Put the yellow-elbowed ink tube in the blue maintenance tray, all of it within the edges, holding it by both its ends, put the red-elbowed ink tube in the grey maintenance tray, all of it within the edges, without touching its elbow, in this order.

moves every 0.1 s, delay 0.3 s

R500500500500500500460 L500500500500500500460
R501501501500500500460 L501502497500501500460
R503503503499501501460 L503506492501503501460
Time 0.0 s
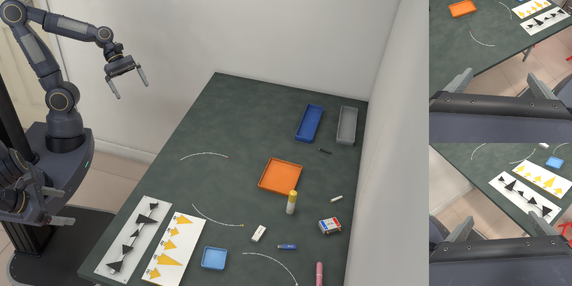C541 R392734441567564538549500413110e316645465 L423719570547568444419508441110e322652598

R507508507499503502500 L508514483501506501500
R512512510498505503460 L513521474502510502500
R516516513498506505460 L517527465503513502460
R518518515498506506460 L519531461503515502460
R518519516498507505464 L520533459503516502460
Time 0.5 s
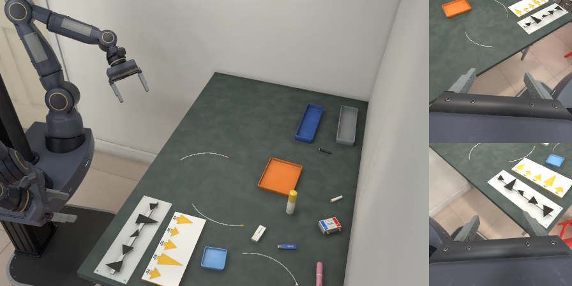C541 R394736443566566535547500412078e316645465 L425723565543569442416508447090e327651599

R518519516497507505500 L521533459504516502470
R517518515497507505500 L520532460504515502500
R517518516498507506500 L520533459504515502500
R517518515498507506500 L519532461504515501500
R515517513498506505500 L518529464504514501500
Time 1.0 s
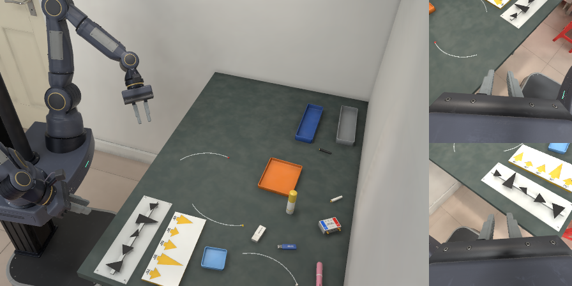C541 R404746451563573525536500407024e318646460 L436739545523575438404506472024e359648602

R511513510499504503500 L513522473503510500500
R507508508499503502500 L509515481502507500500
R504503505 L504507490501504500500
R501500502500501500500
hold
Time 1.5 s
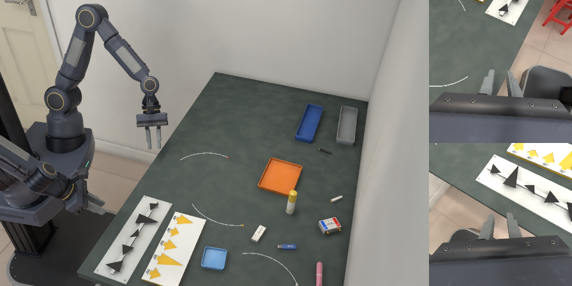C541 R412755458558580516526500404024e328648446 L445755526506579440400505497024e392655592

R499499500
hold
hold
hold
R498499501 L499499501
hold
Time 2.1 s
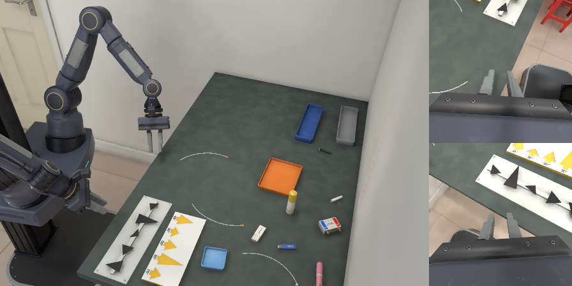C541 R412755459558580515525500403024e328648446 L446755525505580440400504498024e394656592

hold
L499499500
hold
R499499500
R499496500e500496499 L499496500e500497501
R499490500e501490499 L499489500e500491501
R500483500e501484499 L499483501e500484500
R500477501e499479501 L499478501e499479500
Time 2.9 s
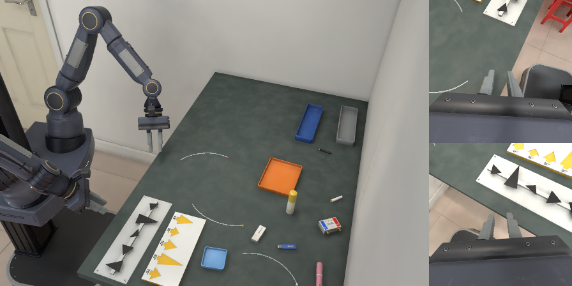C541 R412755459558580516525500403024e328648446 L446755525505580440400504498024e394655592

R499472500e496477505 L499473500e497477500
R499473500e496477504 L499473500e498477500
R499477500e499478501 L500476500e499478500
R499479501e501479499 L500478500e500479500
R499479500e500479500 L499478500e500479500
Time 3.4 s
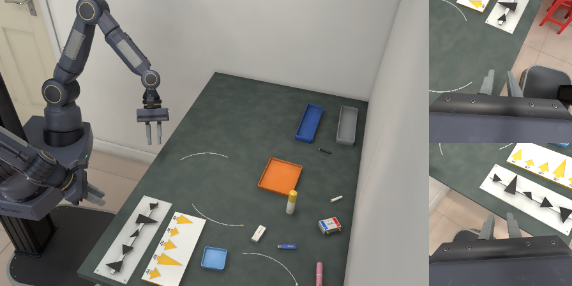C541 R412743459558580515525500403024e327637448 L445743525505580440400505498024e393645592

R499479501e501479499 L499479501e501479500
R499479500e502479498 L499479501e501479500
R499478500e500479499 L499478500e501479500
R499478500e500479500 L499478500e500479500
R499478501e500479500 L499478500e500479500
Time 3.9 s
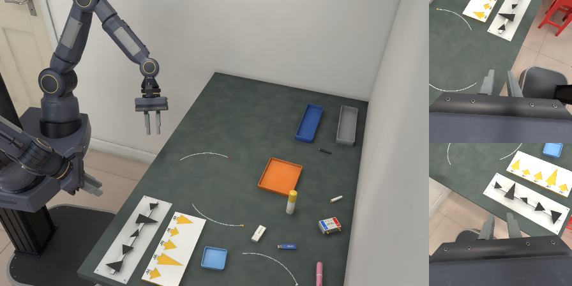C541 R412732459558580515525500403024e327626448 L446732525505580440400504498024e393634592

R499479500e501479499 L499479500e501479500
R499479500e502479498 L499480500e501479500
R499479500e502478497 L499480501e502479500
R499483501e505480494 L499483501e503480500
R499488501e506485494 L499487500e503485499
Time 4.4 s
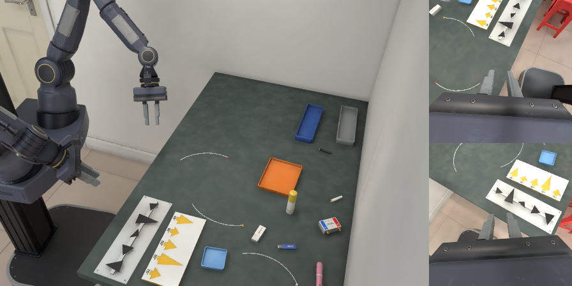C541 R412721459558580515525500403024e327615448 L446721525505580440400505498024e393623592

hold
hold
hold
hold
hold
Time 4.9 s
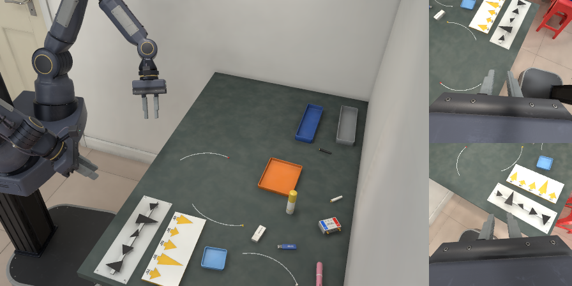C541 R412716459558580516525500403024e329608446 L446716525505580440400504498024e394616592

hold
B503504496
B507510490
B513517482
B519524475
B525532468
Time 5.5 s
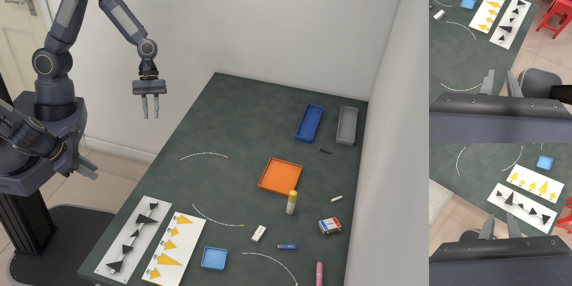C541 R412716459559580515525500403024e329609447 L446716525504580440400505499024e396616593

B529537462
B534542456
B537546452
B540550448
B543553445
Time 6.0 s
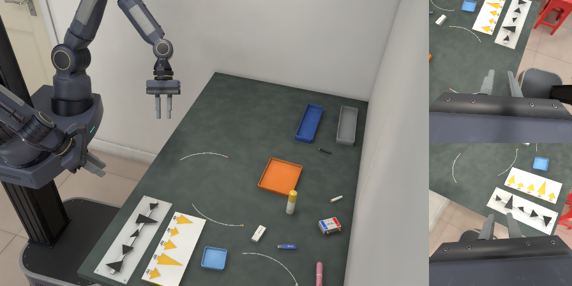C541 R419716463560580509514500401024e336609462 L460716525498580440401505510024e420616597

B546555442
B546556441
B546556441
B545555443
B543553445
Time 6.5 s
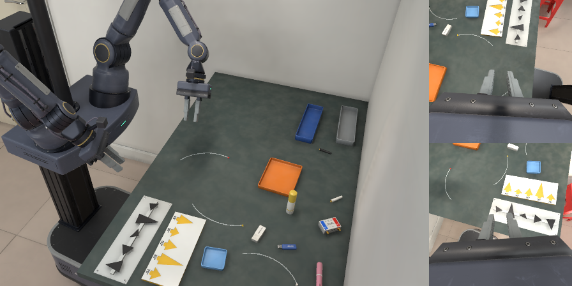C541 R433716467560580497494500400024e351609483 L485716520486580441404504529024e461616599

B541551447
B538547450
B534543455
B530537461
B525531468
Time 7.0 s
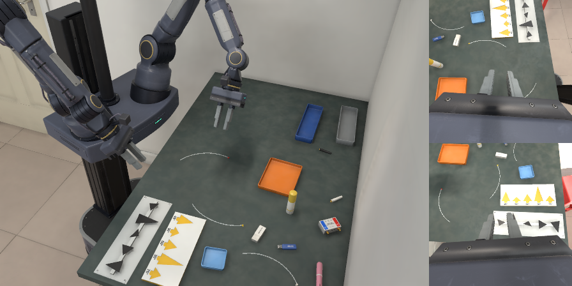C541 R448716469558580484474500403024e370609501 L510716510474580445412504548024e501616592

B520525474
L498499500 B515520480
B509512488
hold
hold
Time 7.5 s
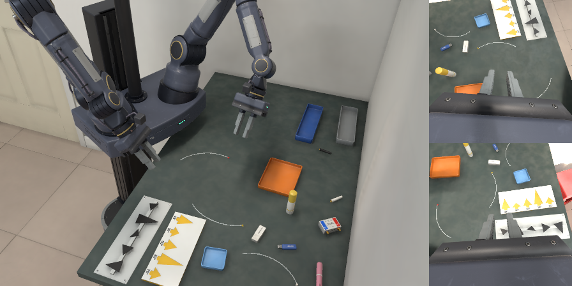C541 R456716468556580478463500407024e381608508 L522716501468580449419504558024e520616586

hold
hold
hold
hold
hold
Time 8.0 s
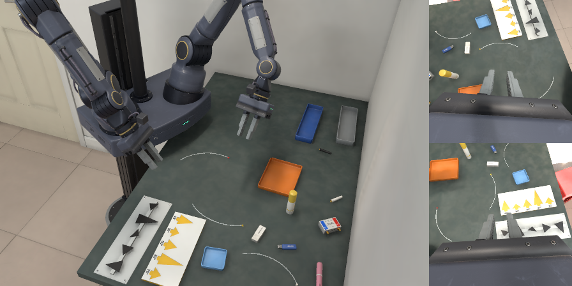C541 R457716468556580476461500408024e383608510 L524716500467580450420505560024e524616584

R501504501500501501500 L498504495500502500500
R505508501501502501500 L498508490501504499500
R508511501501502502500 L497511487501505499500
R508510501501502502500 L497510487501505499500
R508510502500502502500 L497510487501505499500
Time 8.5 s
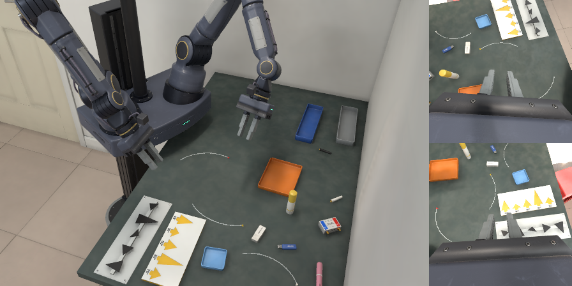C541 R458716468555580476460500408024e383609508 L524716499466580450420504560024e525617583

R507510502500503502500 L497510487501505499500
R507512502501503502500e524500490 L497511486501505500500
R513519502502504503500e538502484 L495518477502508499500
R519528502502505504500 L494528465503513498500
R523534502502507505500 L493534458504515497500
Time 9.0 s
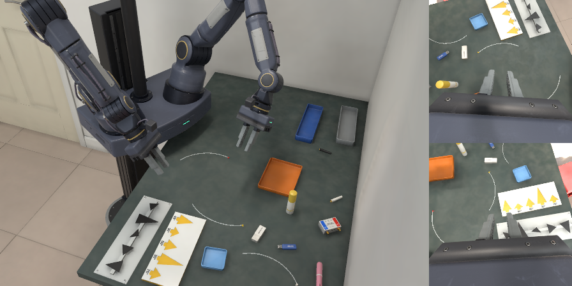C541 R462723468551582475456500410024e393610499 L523723491463582456427504568024e529623572

R523535502503508505500 L493535456503515497500
R523534504503507505500 L492534457503515497500
R523534504503507505500 L492534458503516497500
R523532503503507505500 L493532460502515496500
R521530502503506504500 L494529463501513497500
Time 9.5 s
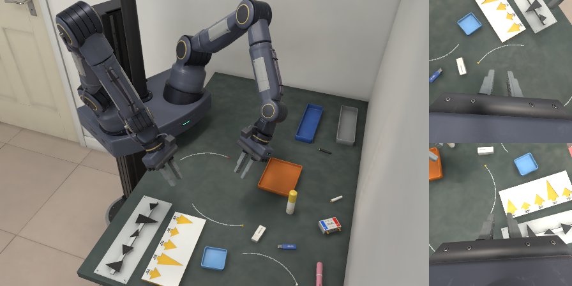C541 R472737469543587474447500415024e417614490 L521737473457585469443502582024e530637550

R515522503502504503500 L496521472501510498500
R510515503501503502500 L497515481501507498500
R505506502 L499506491
hold
hold
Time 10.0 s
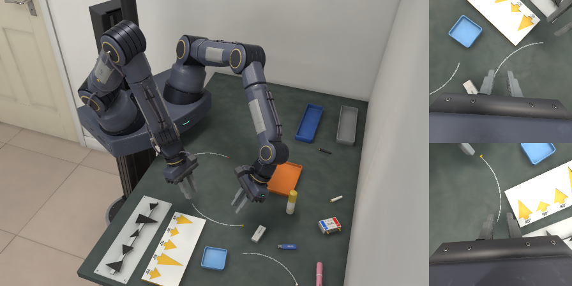C541 R484754470532591474438500421024e444625488 L517754453455588485467499594024e524664527

R499502501 L500502501
R500505501501500500500 L500506501
R500511501 L500511501
R500515501e509514489 L500514501
R500517501e510516488 L500517501
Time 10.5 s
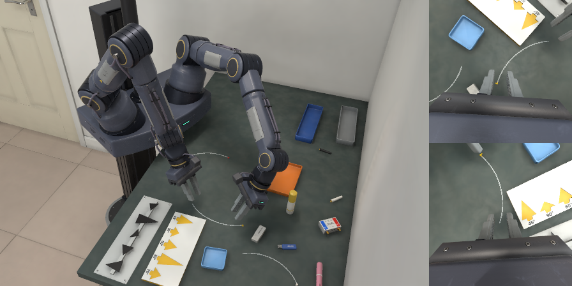C541 R484755470532591474437500422024e445626488 L517755451456589485468500595024e523666526

R500516501 L500517502
R500512501 L500512501499500499500
R499508501 L500508501
hold
hold
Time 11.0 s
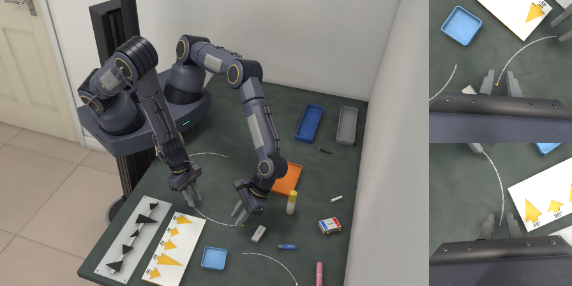C541 R485764470531592475437500422024e449634481 L518764451456589485468500595024e524672525

R500499501
hold
R500500501 L499500501
R500502501 L499501501500501501500
R500504501 L499503502
R500505501 L500504502
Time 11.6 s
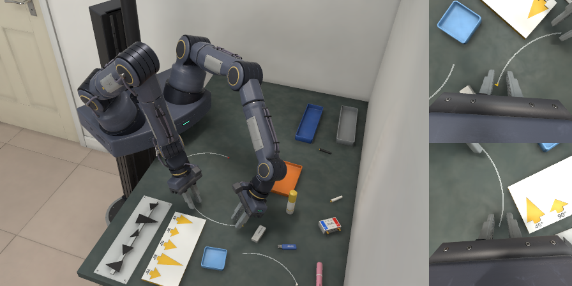C541 R485765470532592475437500422024e450635480 L518765451457589485468501595024e524672525

R500504501 L499505501501500500500
R500504501 L499505501
R499505500 L499505501
R499505500 L500504501
R500505501 L500505501
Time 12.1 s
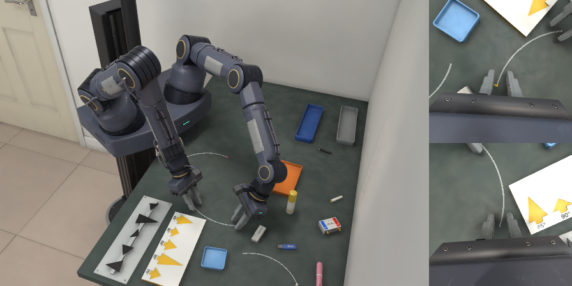C541 R485768470531592475437500422024e451638478 L517768451456588486469499595024e524675524

R500499501 L500499501
hold
hold
hold
hold
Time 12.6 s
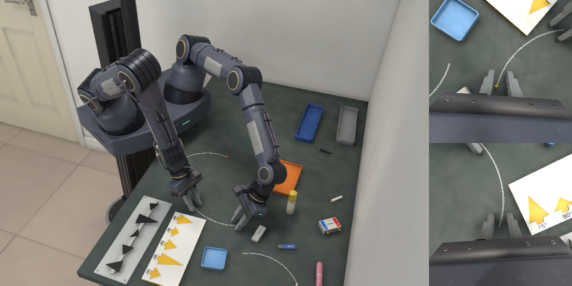C541 R485769470532592475437500422024e451639478 L518769451456588486469500595024e524676524

hold
R500500501 L499500501
R500501501500501500482 L499500501500500500482
hold
R499501501500500500500
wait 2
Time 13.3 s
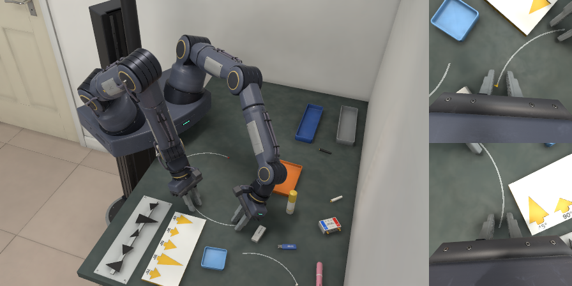C541 R485769470531592475437500423024e451639478 L518769451456589486469500595024e524676524

hold
hold
hold
R500494501 L499494501
R501486501 L500485502
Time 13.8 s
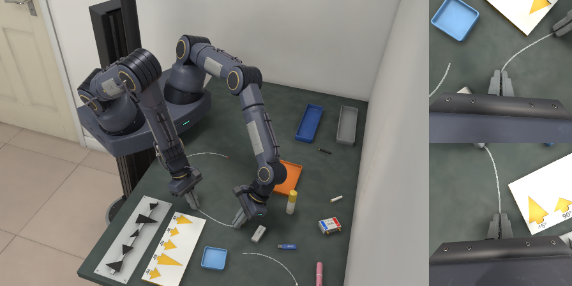C541 R485769470531592475437500422003e451639478 L518769451456589486469500595003e524676524

R502473502500499500500 L502471503499499500500
R504463503500498500500 L505462506499497500500
R509459506500494500500 L512459512500495500500
R515460509500491500500 L520460519500492500500
R521464511499488500500 L529463527500488500500
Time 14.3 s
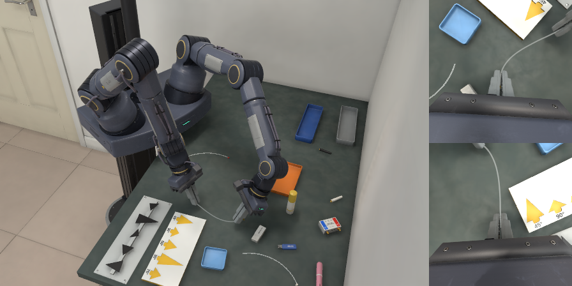C541 R486759471532592475438500421002e447629485 L518759452456588485467500595003e525667526

R526468514499486500500 L533468532500485500500
R528472515500485500500 L535472535501484500500
R529475515500484500500 L534475535500485500500
R531481514500483500500 L535481536500484500500
R533487515500483500500e506502505 L536487538500483500500
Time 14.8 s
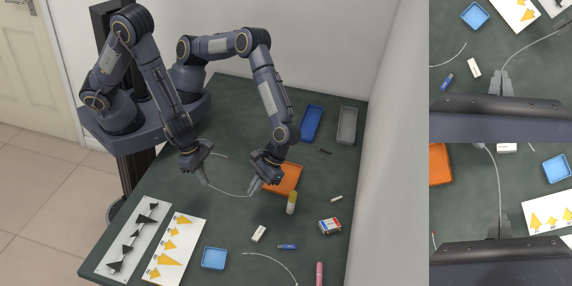C541 R497741477536591483457500410003e445617505 L533741466460589476447500585003e531646542

R535493516500483500500 L537492539501482500500
R535497517500482499500 L537496540501482500500
R537499517500481499500 L536499541500482500500
R538499517500481500500 L535500542500482500500
R541499518500481500500 L536499543500481500500
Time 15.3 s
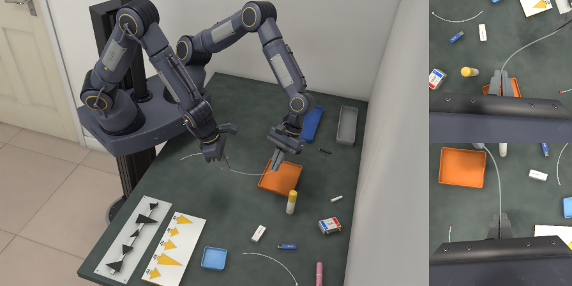C541 R513735484539592493484500401003e448618510 L551735484469589466426500567003e535636556

R541499519500481499500 L535499543500481500500
R542499518500481499500 L534500542500481500500
R543499519500481499500 L534500543501481500500
R544500519501481500500 L533500542501481499500
R544501520501481500500 L532500541500480499500
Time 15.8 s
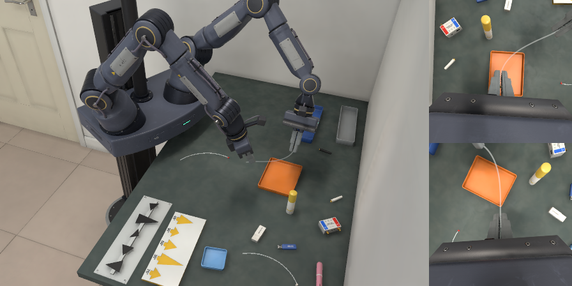C541 R537735494539592509522500402003e460627508 L571735508483588456406500535003e538630574

R546501520500480499500 L531501542500480500500
R545500520500481499500 L529500540500481500500
R543499519500482499500 L527499537500482499500
R538497518500484499500 L523498532500484499500
R527496513500489499500 L516497524501489500500
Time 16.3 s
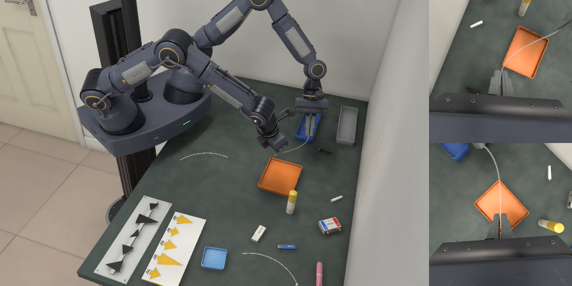C541 R561736505533592522554500416003e474644508 L589735530500589453400500500003e539628584

R517497508500493499500 L510497515501493500500
R507498504 L504498507
hold
R499498500
hold
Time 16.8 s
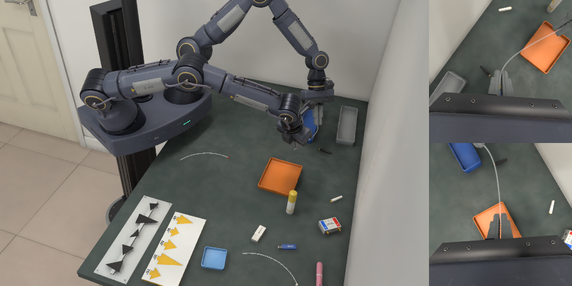C541 R574735511529592528569500428003e483660510 L597735541509589455402500481003e539627588

hold
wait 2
R498499500 L498498499
L497498499
hold
hold
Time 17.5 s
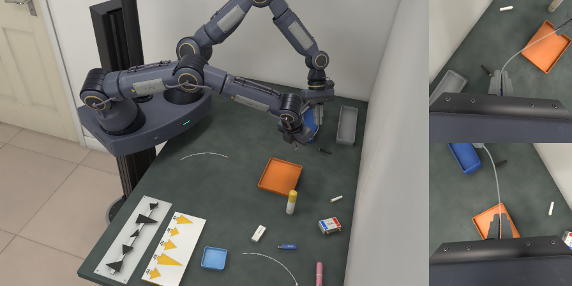C541 R574735511529592528569500428003e483660510 L597735541509589455402500482003e539627588

R498499500
hold
hold
B499503505
B496510518
L500499501499499500500 B492521536
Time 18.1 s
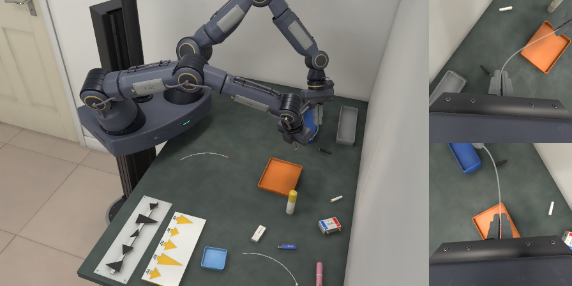C541 R574735511529592528569500428003e482660510 L597735541509589455402500482003e539627588

B489530552
B487534560
R499499501 B486533560
B488529552
B492521537
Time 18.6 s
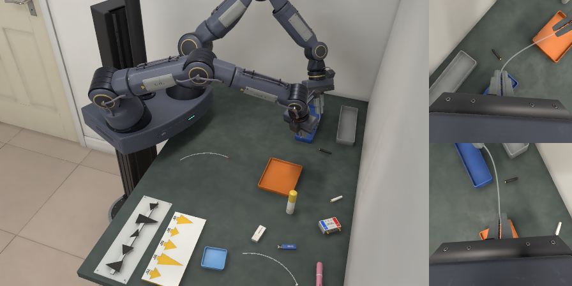C541 R585735537526591531577500436003e496660528 L604735569514589456405500469003e541627613

B496510518
L498499497
hold
hold
hold
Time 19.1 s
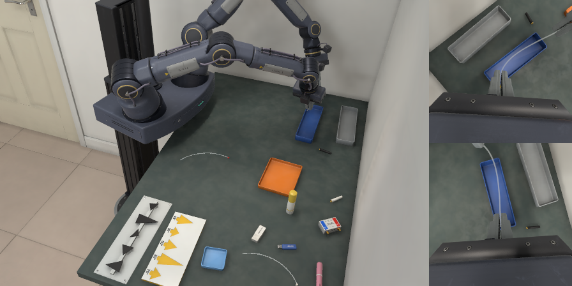C541 R593735568521592534585500447003e505660544 L608735603520588458410500457003e540627634

hold
hold
hold
R499506499 L499506499
R500514499 L500514499
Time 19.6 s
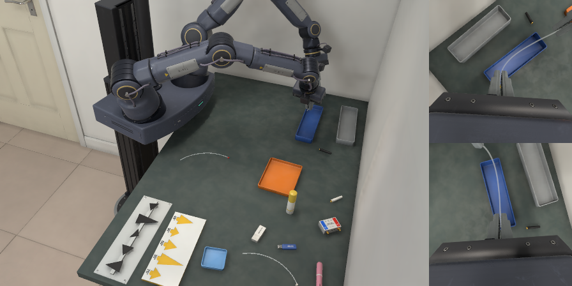C541 R593735568521592534585500447003e505660544 L608735603520589458410500457003e540627634

R501526499 L502526498
R501535498 L503534497
R501539497 L502538498
R501539497 L502539498
R500535498 L501535499
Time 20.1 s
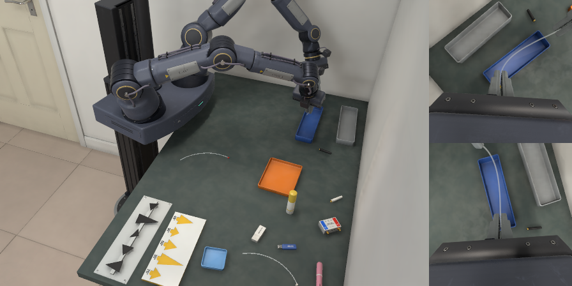C541 R594743567521592534585500447003e507667544 L609743602520589458410500457003e546633634

R499532499 L500531499
R499525500 L499525499
R499521500500500500510 L499521500500500500510
R499513500 L498513500
R498507500 L498506500
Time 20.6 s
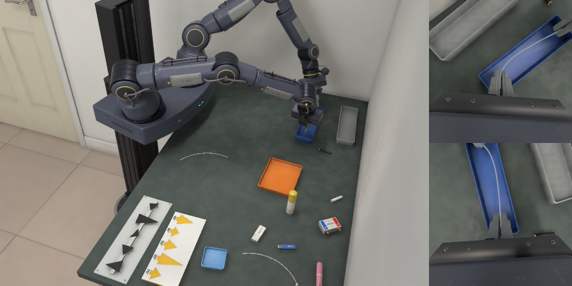C541 R595761566521592534585500447003e509678543 L610760601520589458410500457003e553644635

hold
L499500500
hold
hold
hold
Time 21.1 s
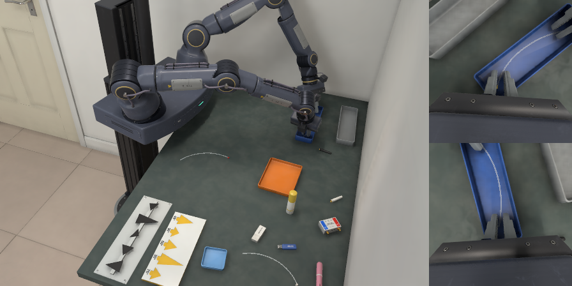C541 R595768566521592534585500447013e509684544 L610767601519589458410500457013e556649635

hold
hold
hold
L499498500
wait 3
R497492500 L499492500
R497484500500500500511 L498485500500501499511
R494475497500501499500 L493477497500503499500
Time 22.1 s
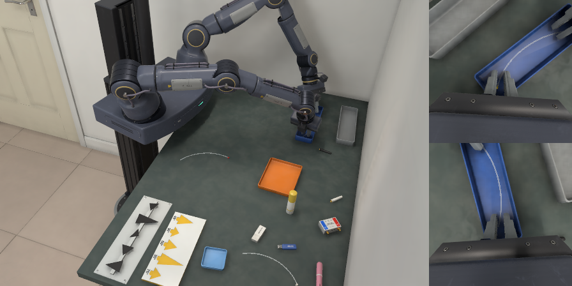C541 R595767566521592534585500447013e509684544 L610767601520589458410500457013e556649635

R488471492500503500500 L486474493501506500500
R480473484500504500500 L476478487501510500500
R472479478500506500500 L466486482501514500500
R466485474501507500500 L459494479500517501500
R464488472501508500500 L457497478500519501500
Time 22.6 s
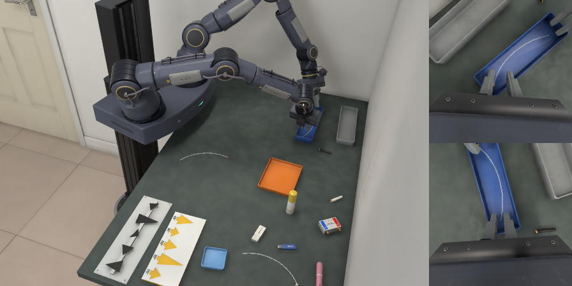C541 R591756563523592533583500444022e507667541 L605757599517589457406501465024e551640634

R463491470500509500500 L455499477501520500500
R463491470500509500500 L455499477501521500500
R463491471500508500500 L456499477501520500500
R463491470500508501500 L455500477501520500500
R463491471500508501500 L455499477501520500500
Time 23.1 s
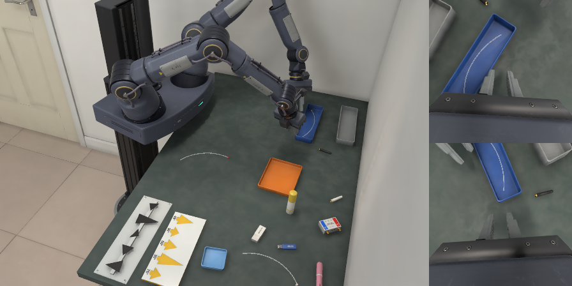C541 R575751550528591531575500433024e499649533 L585756588503589455400501494024e548636633

R464491471500508500500 L456499478501520500500
R463491471500508500500 L456499478501520500500
R463491471500508500500 L456499478500519500500
R463491470500508500500 L455499478500519500500
R464491471500508500500 L456499479501519500500
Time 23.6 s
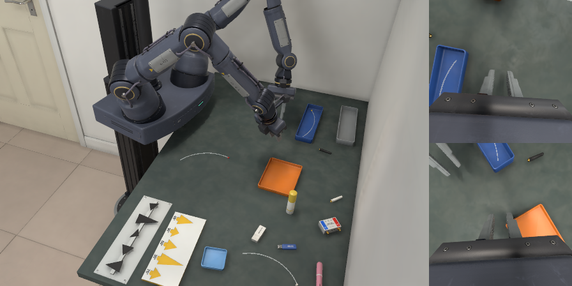C541 R555746533533591526563500422024e485633520 L561756575486590459406501534024e545632625

R464491471500509500500 L456500479501520500500
R464491471500508500500 L457500479501520500500
R463491471500508500500 L456499479500520499500
R463491470500508500500 L456499479500520499500
R464491471500508501500 L457499480500519500500
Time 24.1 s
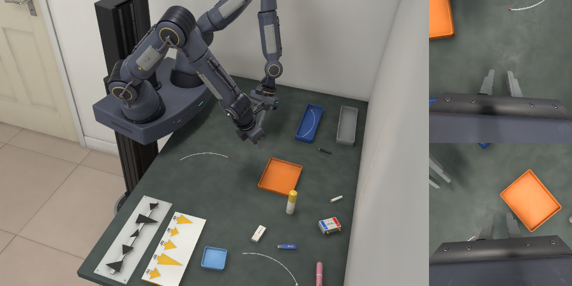C541 R536741518537591521550500413024e470624511 L538756564473591468424500565024e543631613

R464491471500509501500 L457500479501519500500
R464491472500508500500 L457499479501519499500
R463491471500508500500 L457499479500520499500e485502468
R463491471500508500500 L458499480500520500500
R464491471500509500500 L458500480500520500500
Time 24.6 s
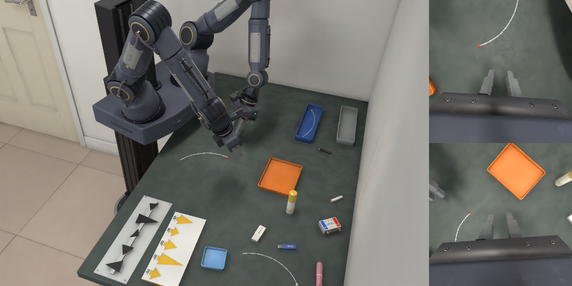C541 R517737502539591515536500407024e453618505 L515756552465591480451500587024e536631596

R466492473500508500500 L460501481500519499500
R467492474500508500500 L462502482500518499500
R474494480500506500500 L471506486499513500500
R482495486500504500500 L479511491499510500500
R491497493 L489512496
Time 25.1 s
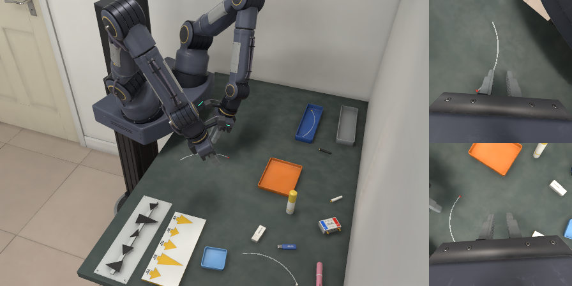C541 R499732487542590509522500402024e437614504 L494756542461592494485500599024e526632580

R496498498 L495509499500502500500
L499505500
hold
hold
hold
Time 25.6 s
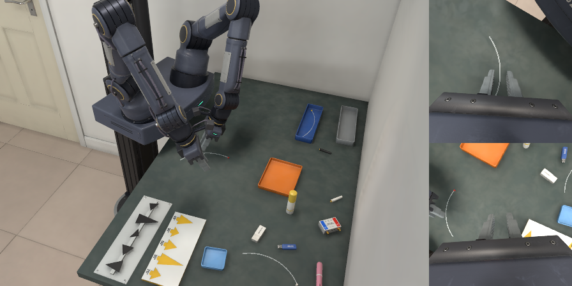C541 R494731482542590508519500402024e433613504 L488761539461592497494500600024e523637573

hold
hold
R502500502 L501499502
hold
R501499502 L501500502
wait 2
L500503501
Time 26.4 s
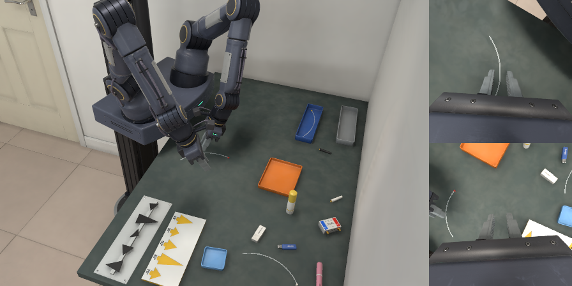C541 R495731483542590508519500402024e434613504 L489761539461592497494501600024e524637573

L500507501
L501512501
L501514502
L501513502
L500509501
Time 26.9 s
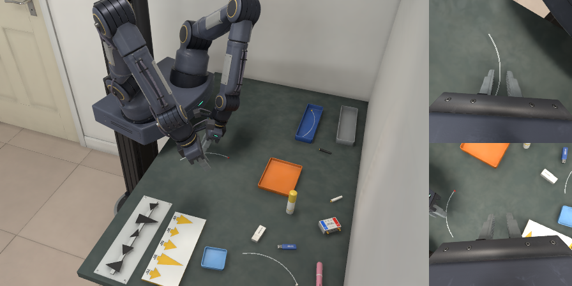C541 R495731483542590508519500402024e434613504 L489763539461592497494501600024e524638572

L500505501
L500503501
hold
L500501501500500500482
hold
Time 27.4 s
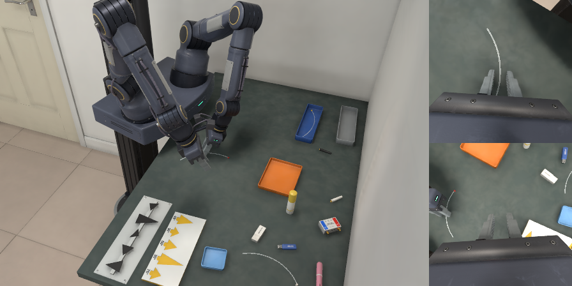C541 R495731483542590508519500402024e434613504 L489769539461592497494500600024e526643570

hold
hold
hold
hold
hold
hold
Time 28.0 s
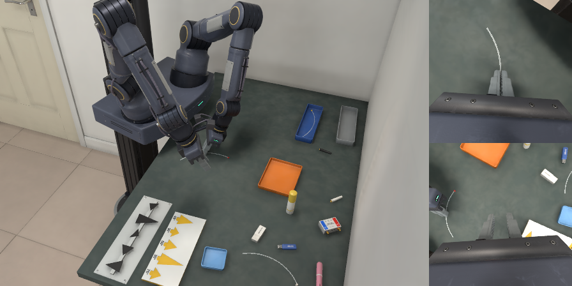C541 R495731483542590508519500402024e434613504 L490769539461592498494500600002e526643570

L499494501
L499485501
L499470501
L500457501
L500458501
L500477501
hold
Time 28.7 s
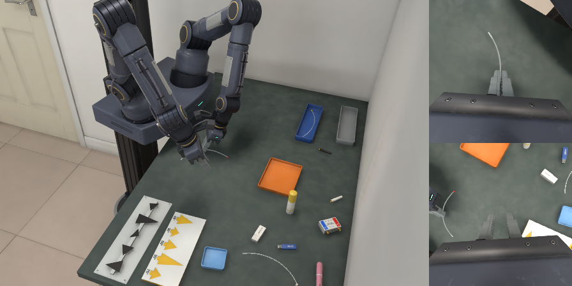C541 R495731483542590508519500402024e434613504 L489760539461592497494500600002e523634575

hold
L500499501
hold
hold
hold
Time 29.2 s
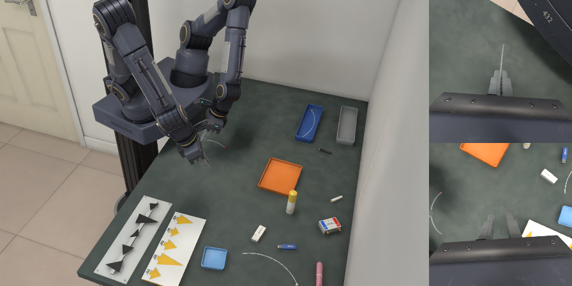C541 R495731483542590508519500402024e434613504 L490752539461592497494500600002e521630579

hold
hold
hold
hold
hold
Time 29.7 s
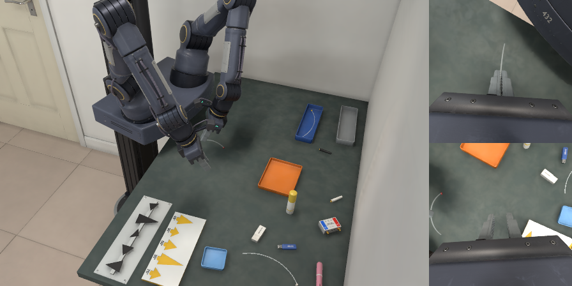C541 R495731483542590508519500402024e434613504 L490752539461592497494500600002e521630579

hold
hold
hold
L499493501
L500485501
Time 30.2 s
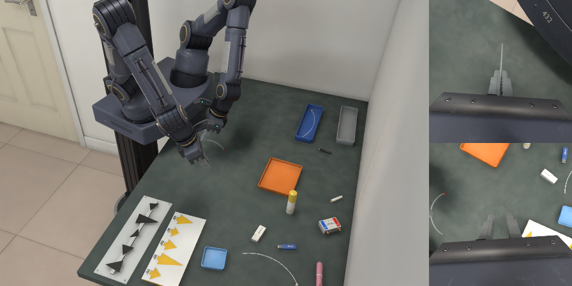C541 R495731483542590508519500402024e434613504 L490752539461592497494500600002e521630579

L502473502
L505465503500499500500
L514465505499496500500
L526472508498493500500
L539484511498491500500
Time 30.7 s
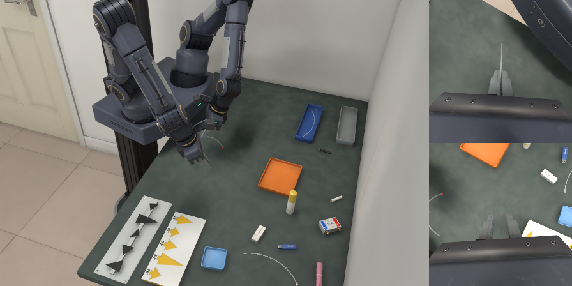C541 R495731483542590508519500402024e434613504 L490744539461592497494500600002e518623586

L549493514498489499500
L554499515497487499500
L554500515497487499500
L555500515497487499500
L554500515497487499500
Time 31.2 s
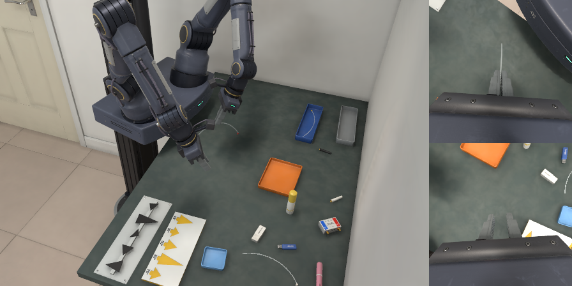C541 R495731483542590508519500402024e434613504 L509734544463592488479504598002e524619601

L555499516498487499500
L556499516498487498500
L555500515497487498500
L555500515497487498500
L555500515498487498500
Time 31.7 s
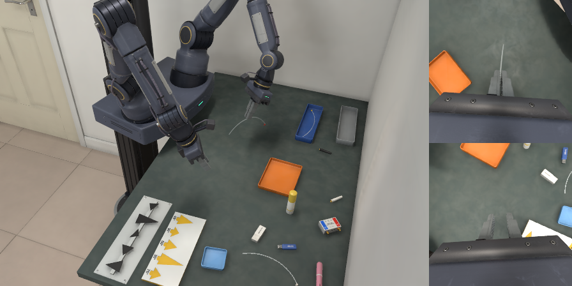C541 R495731483542590508519500402024e434613504 L537734552468592475457509590002e531621611

L556499515498487498500
L555499516498487498500
L554500515498487497500
L554499515498487497500
L555499515498487497500
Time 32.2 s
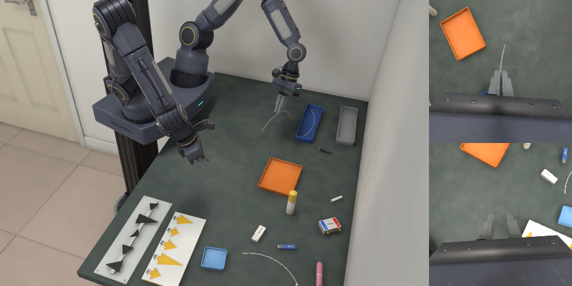C541 R495731483542590508519500402024e434613504 L567734560478591465437514576002e538626617

L555499516497487497500
L556500516498487497500
L556499516498487497500
L554499515498487497500
L554499516498487497500
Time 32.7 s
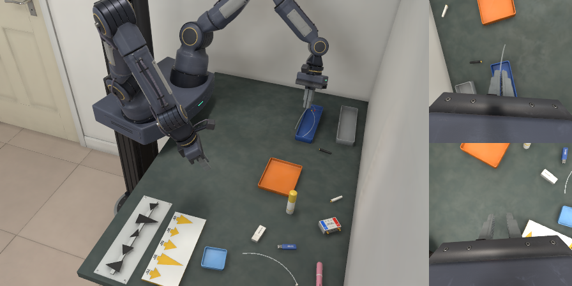C541 R495731483542590508519500402024e434613504 L596734568491590458422520559002e546634619

L555499516498487497500
L551499515499488497500
L544500513499490497500
L532500509499492498500
L519500506499495499500
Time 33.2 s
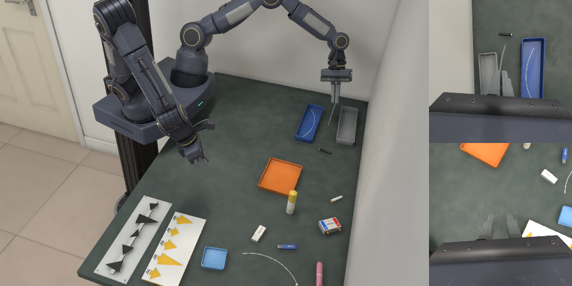C541 R495731483542590508519500402024e434613504 L626734576505589455411525539002e555647619

L508499502500498499500
L502499501500499499500
hold
hold
hold
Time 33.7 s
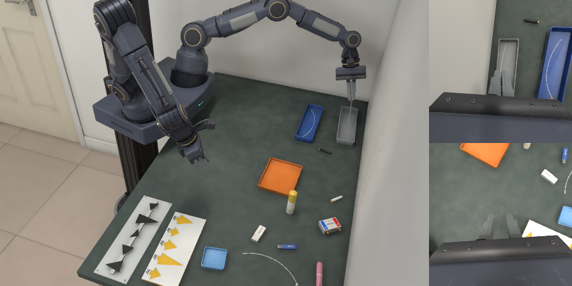C541 R495731483542590508519500402024e434613504 L638734580512589455408527530002e559654619

hold
L497499499
hold
hold
hold
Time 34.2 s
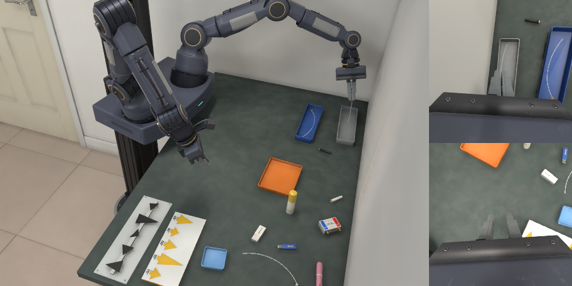C541 R495731483542590508519500402024e434613504 L638734580512588455408527529002e559654619

hold
L501504500
L502510499
L503519499
L502525500
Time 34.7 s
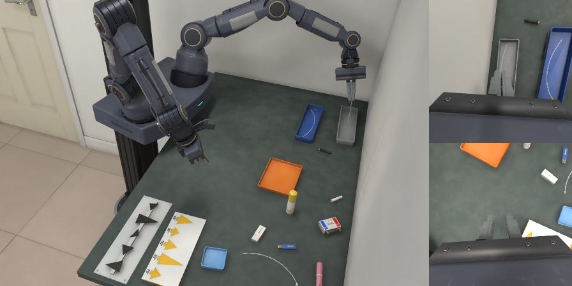C541 R495731483542590508519500402024e434613504 L638734580512588455408527529002e559653619

L501528500
L500528500
L499527500
L499528501
L499527500
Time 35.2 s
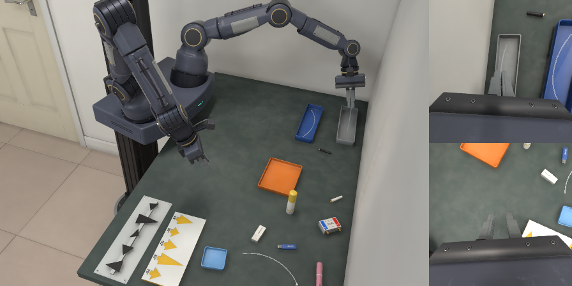C541 R495731483542590508519500402024e434613504 L639746579512588455408527529002e562663618

L499527500
L499524500
L499519501500500499511
L499512500
L499506500
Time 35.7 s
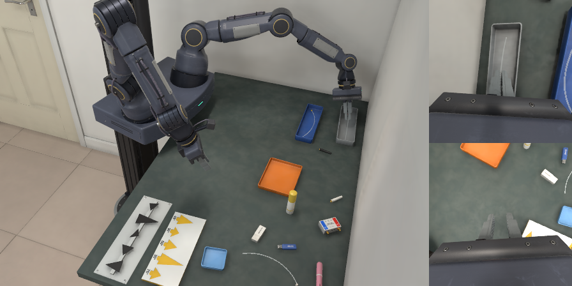C541 R495731483542590508519500402024e434613504 L639761579512588455408527529002e564673618

hold
hold
hold
hold
hold
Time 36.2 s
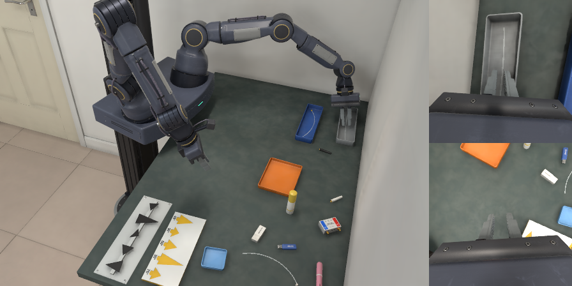C541 R495731483542590508519500402024e434613504 L639766579513588455409528529013e565675618

hold
hold
hold
hold
hold
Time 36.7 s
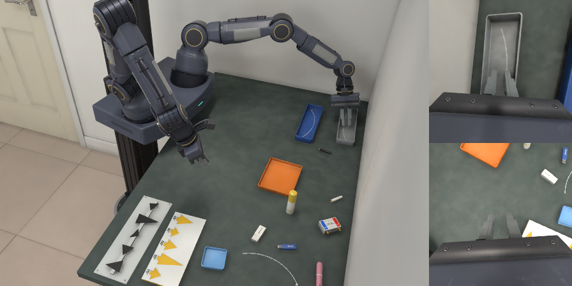C541 R495731483542590508519500402024e434613504 L639766579513588455409528529013e565675618

hold
hold
L499493501
L498485501
L495473501
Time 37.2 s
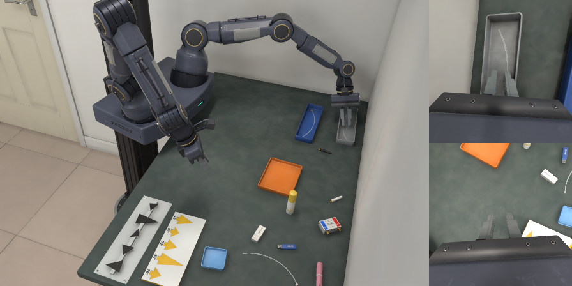C541 R495731483542590508519500402024e434613504 L639766579513588455409528529013e565675618

L491466502500500500511
L483460505
L474462508
L465463510
L459467511
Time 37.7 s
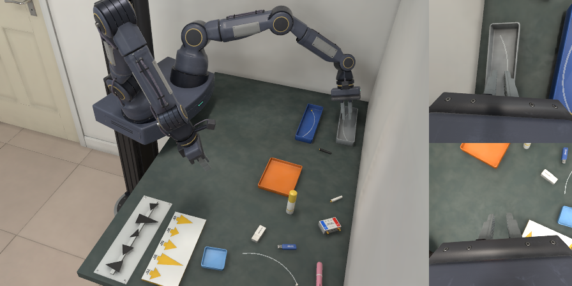C541 R495731483542590508519500402024e434613504 L637755580513588455409528529013e562661620

L460472511
L464475510
L474482507
L483488505
L492495502
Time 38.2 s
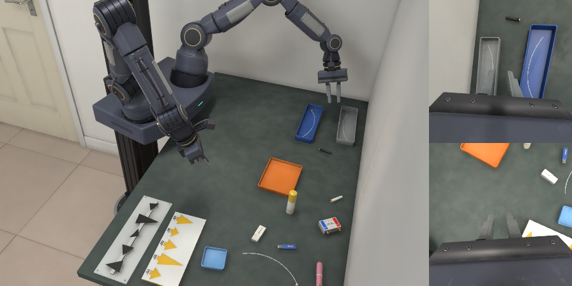C541 R495731483542590508519500402024e434613504 L619738585513588455409529529024e549637627

hold
L499499501
L499499501
hold
hold
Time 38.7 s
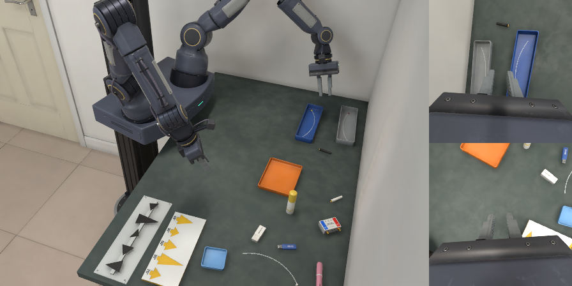C541 R495731483542590508519500402024e434613504 L613734586513588455409528529024e546633628

hold
hold
hold
hold
hold
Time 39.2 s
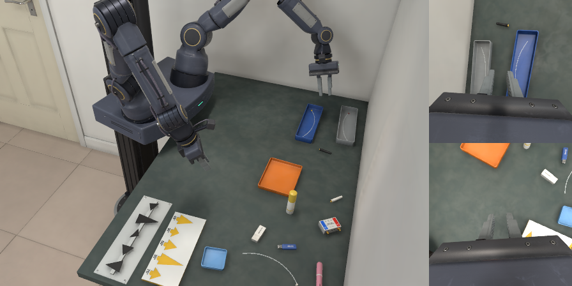C541 R495731483542590508519500402024e434613504 L613733587513588455409528529024e546633628

hold
hold
hold
hold
hold
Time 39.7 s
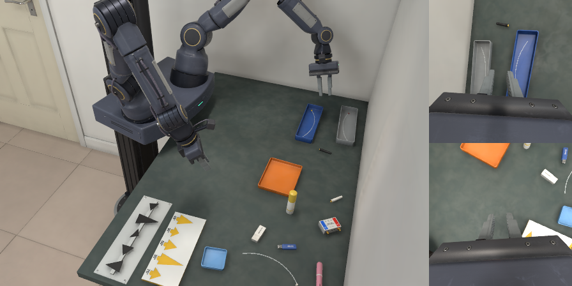C541 R495731483542590508519500402024e434613504 L613733587513588455409528529024e546633628

done
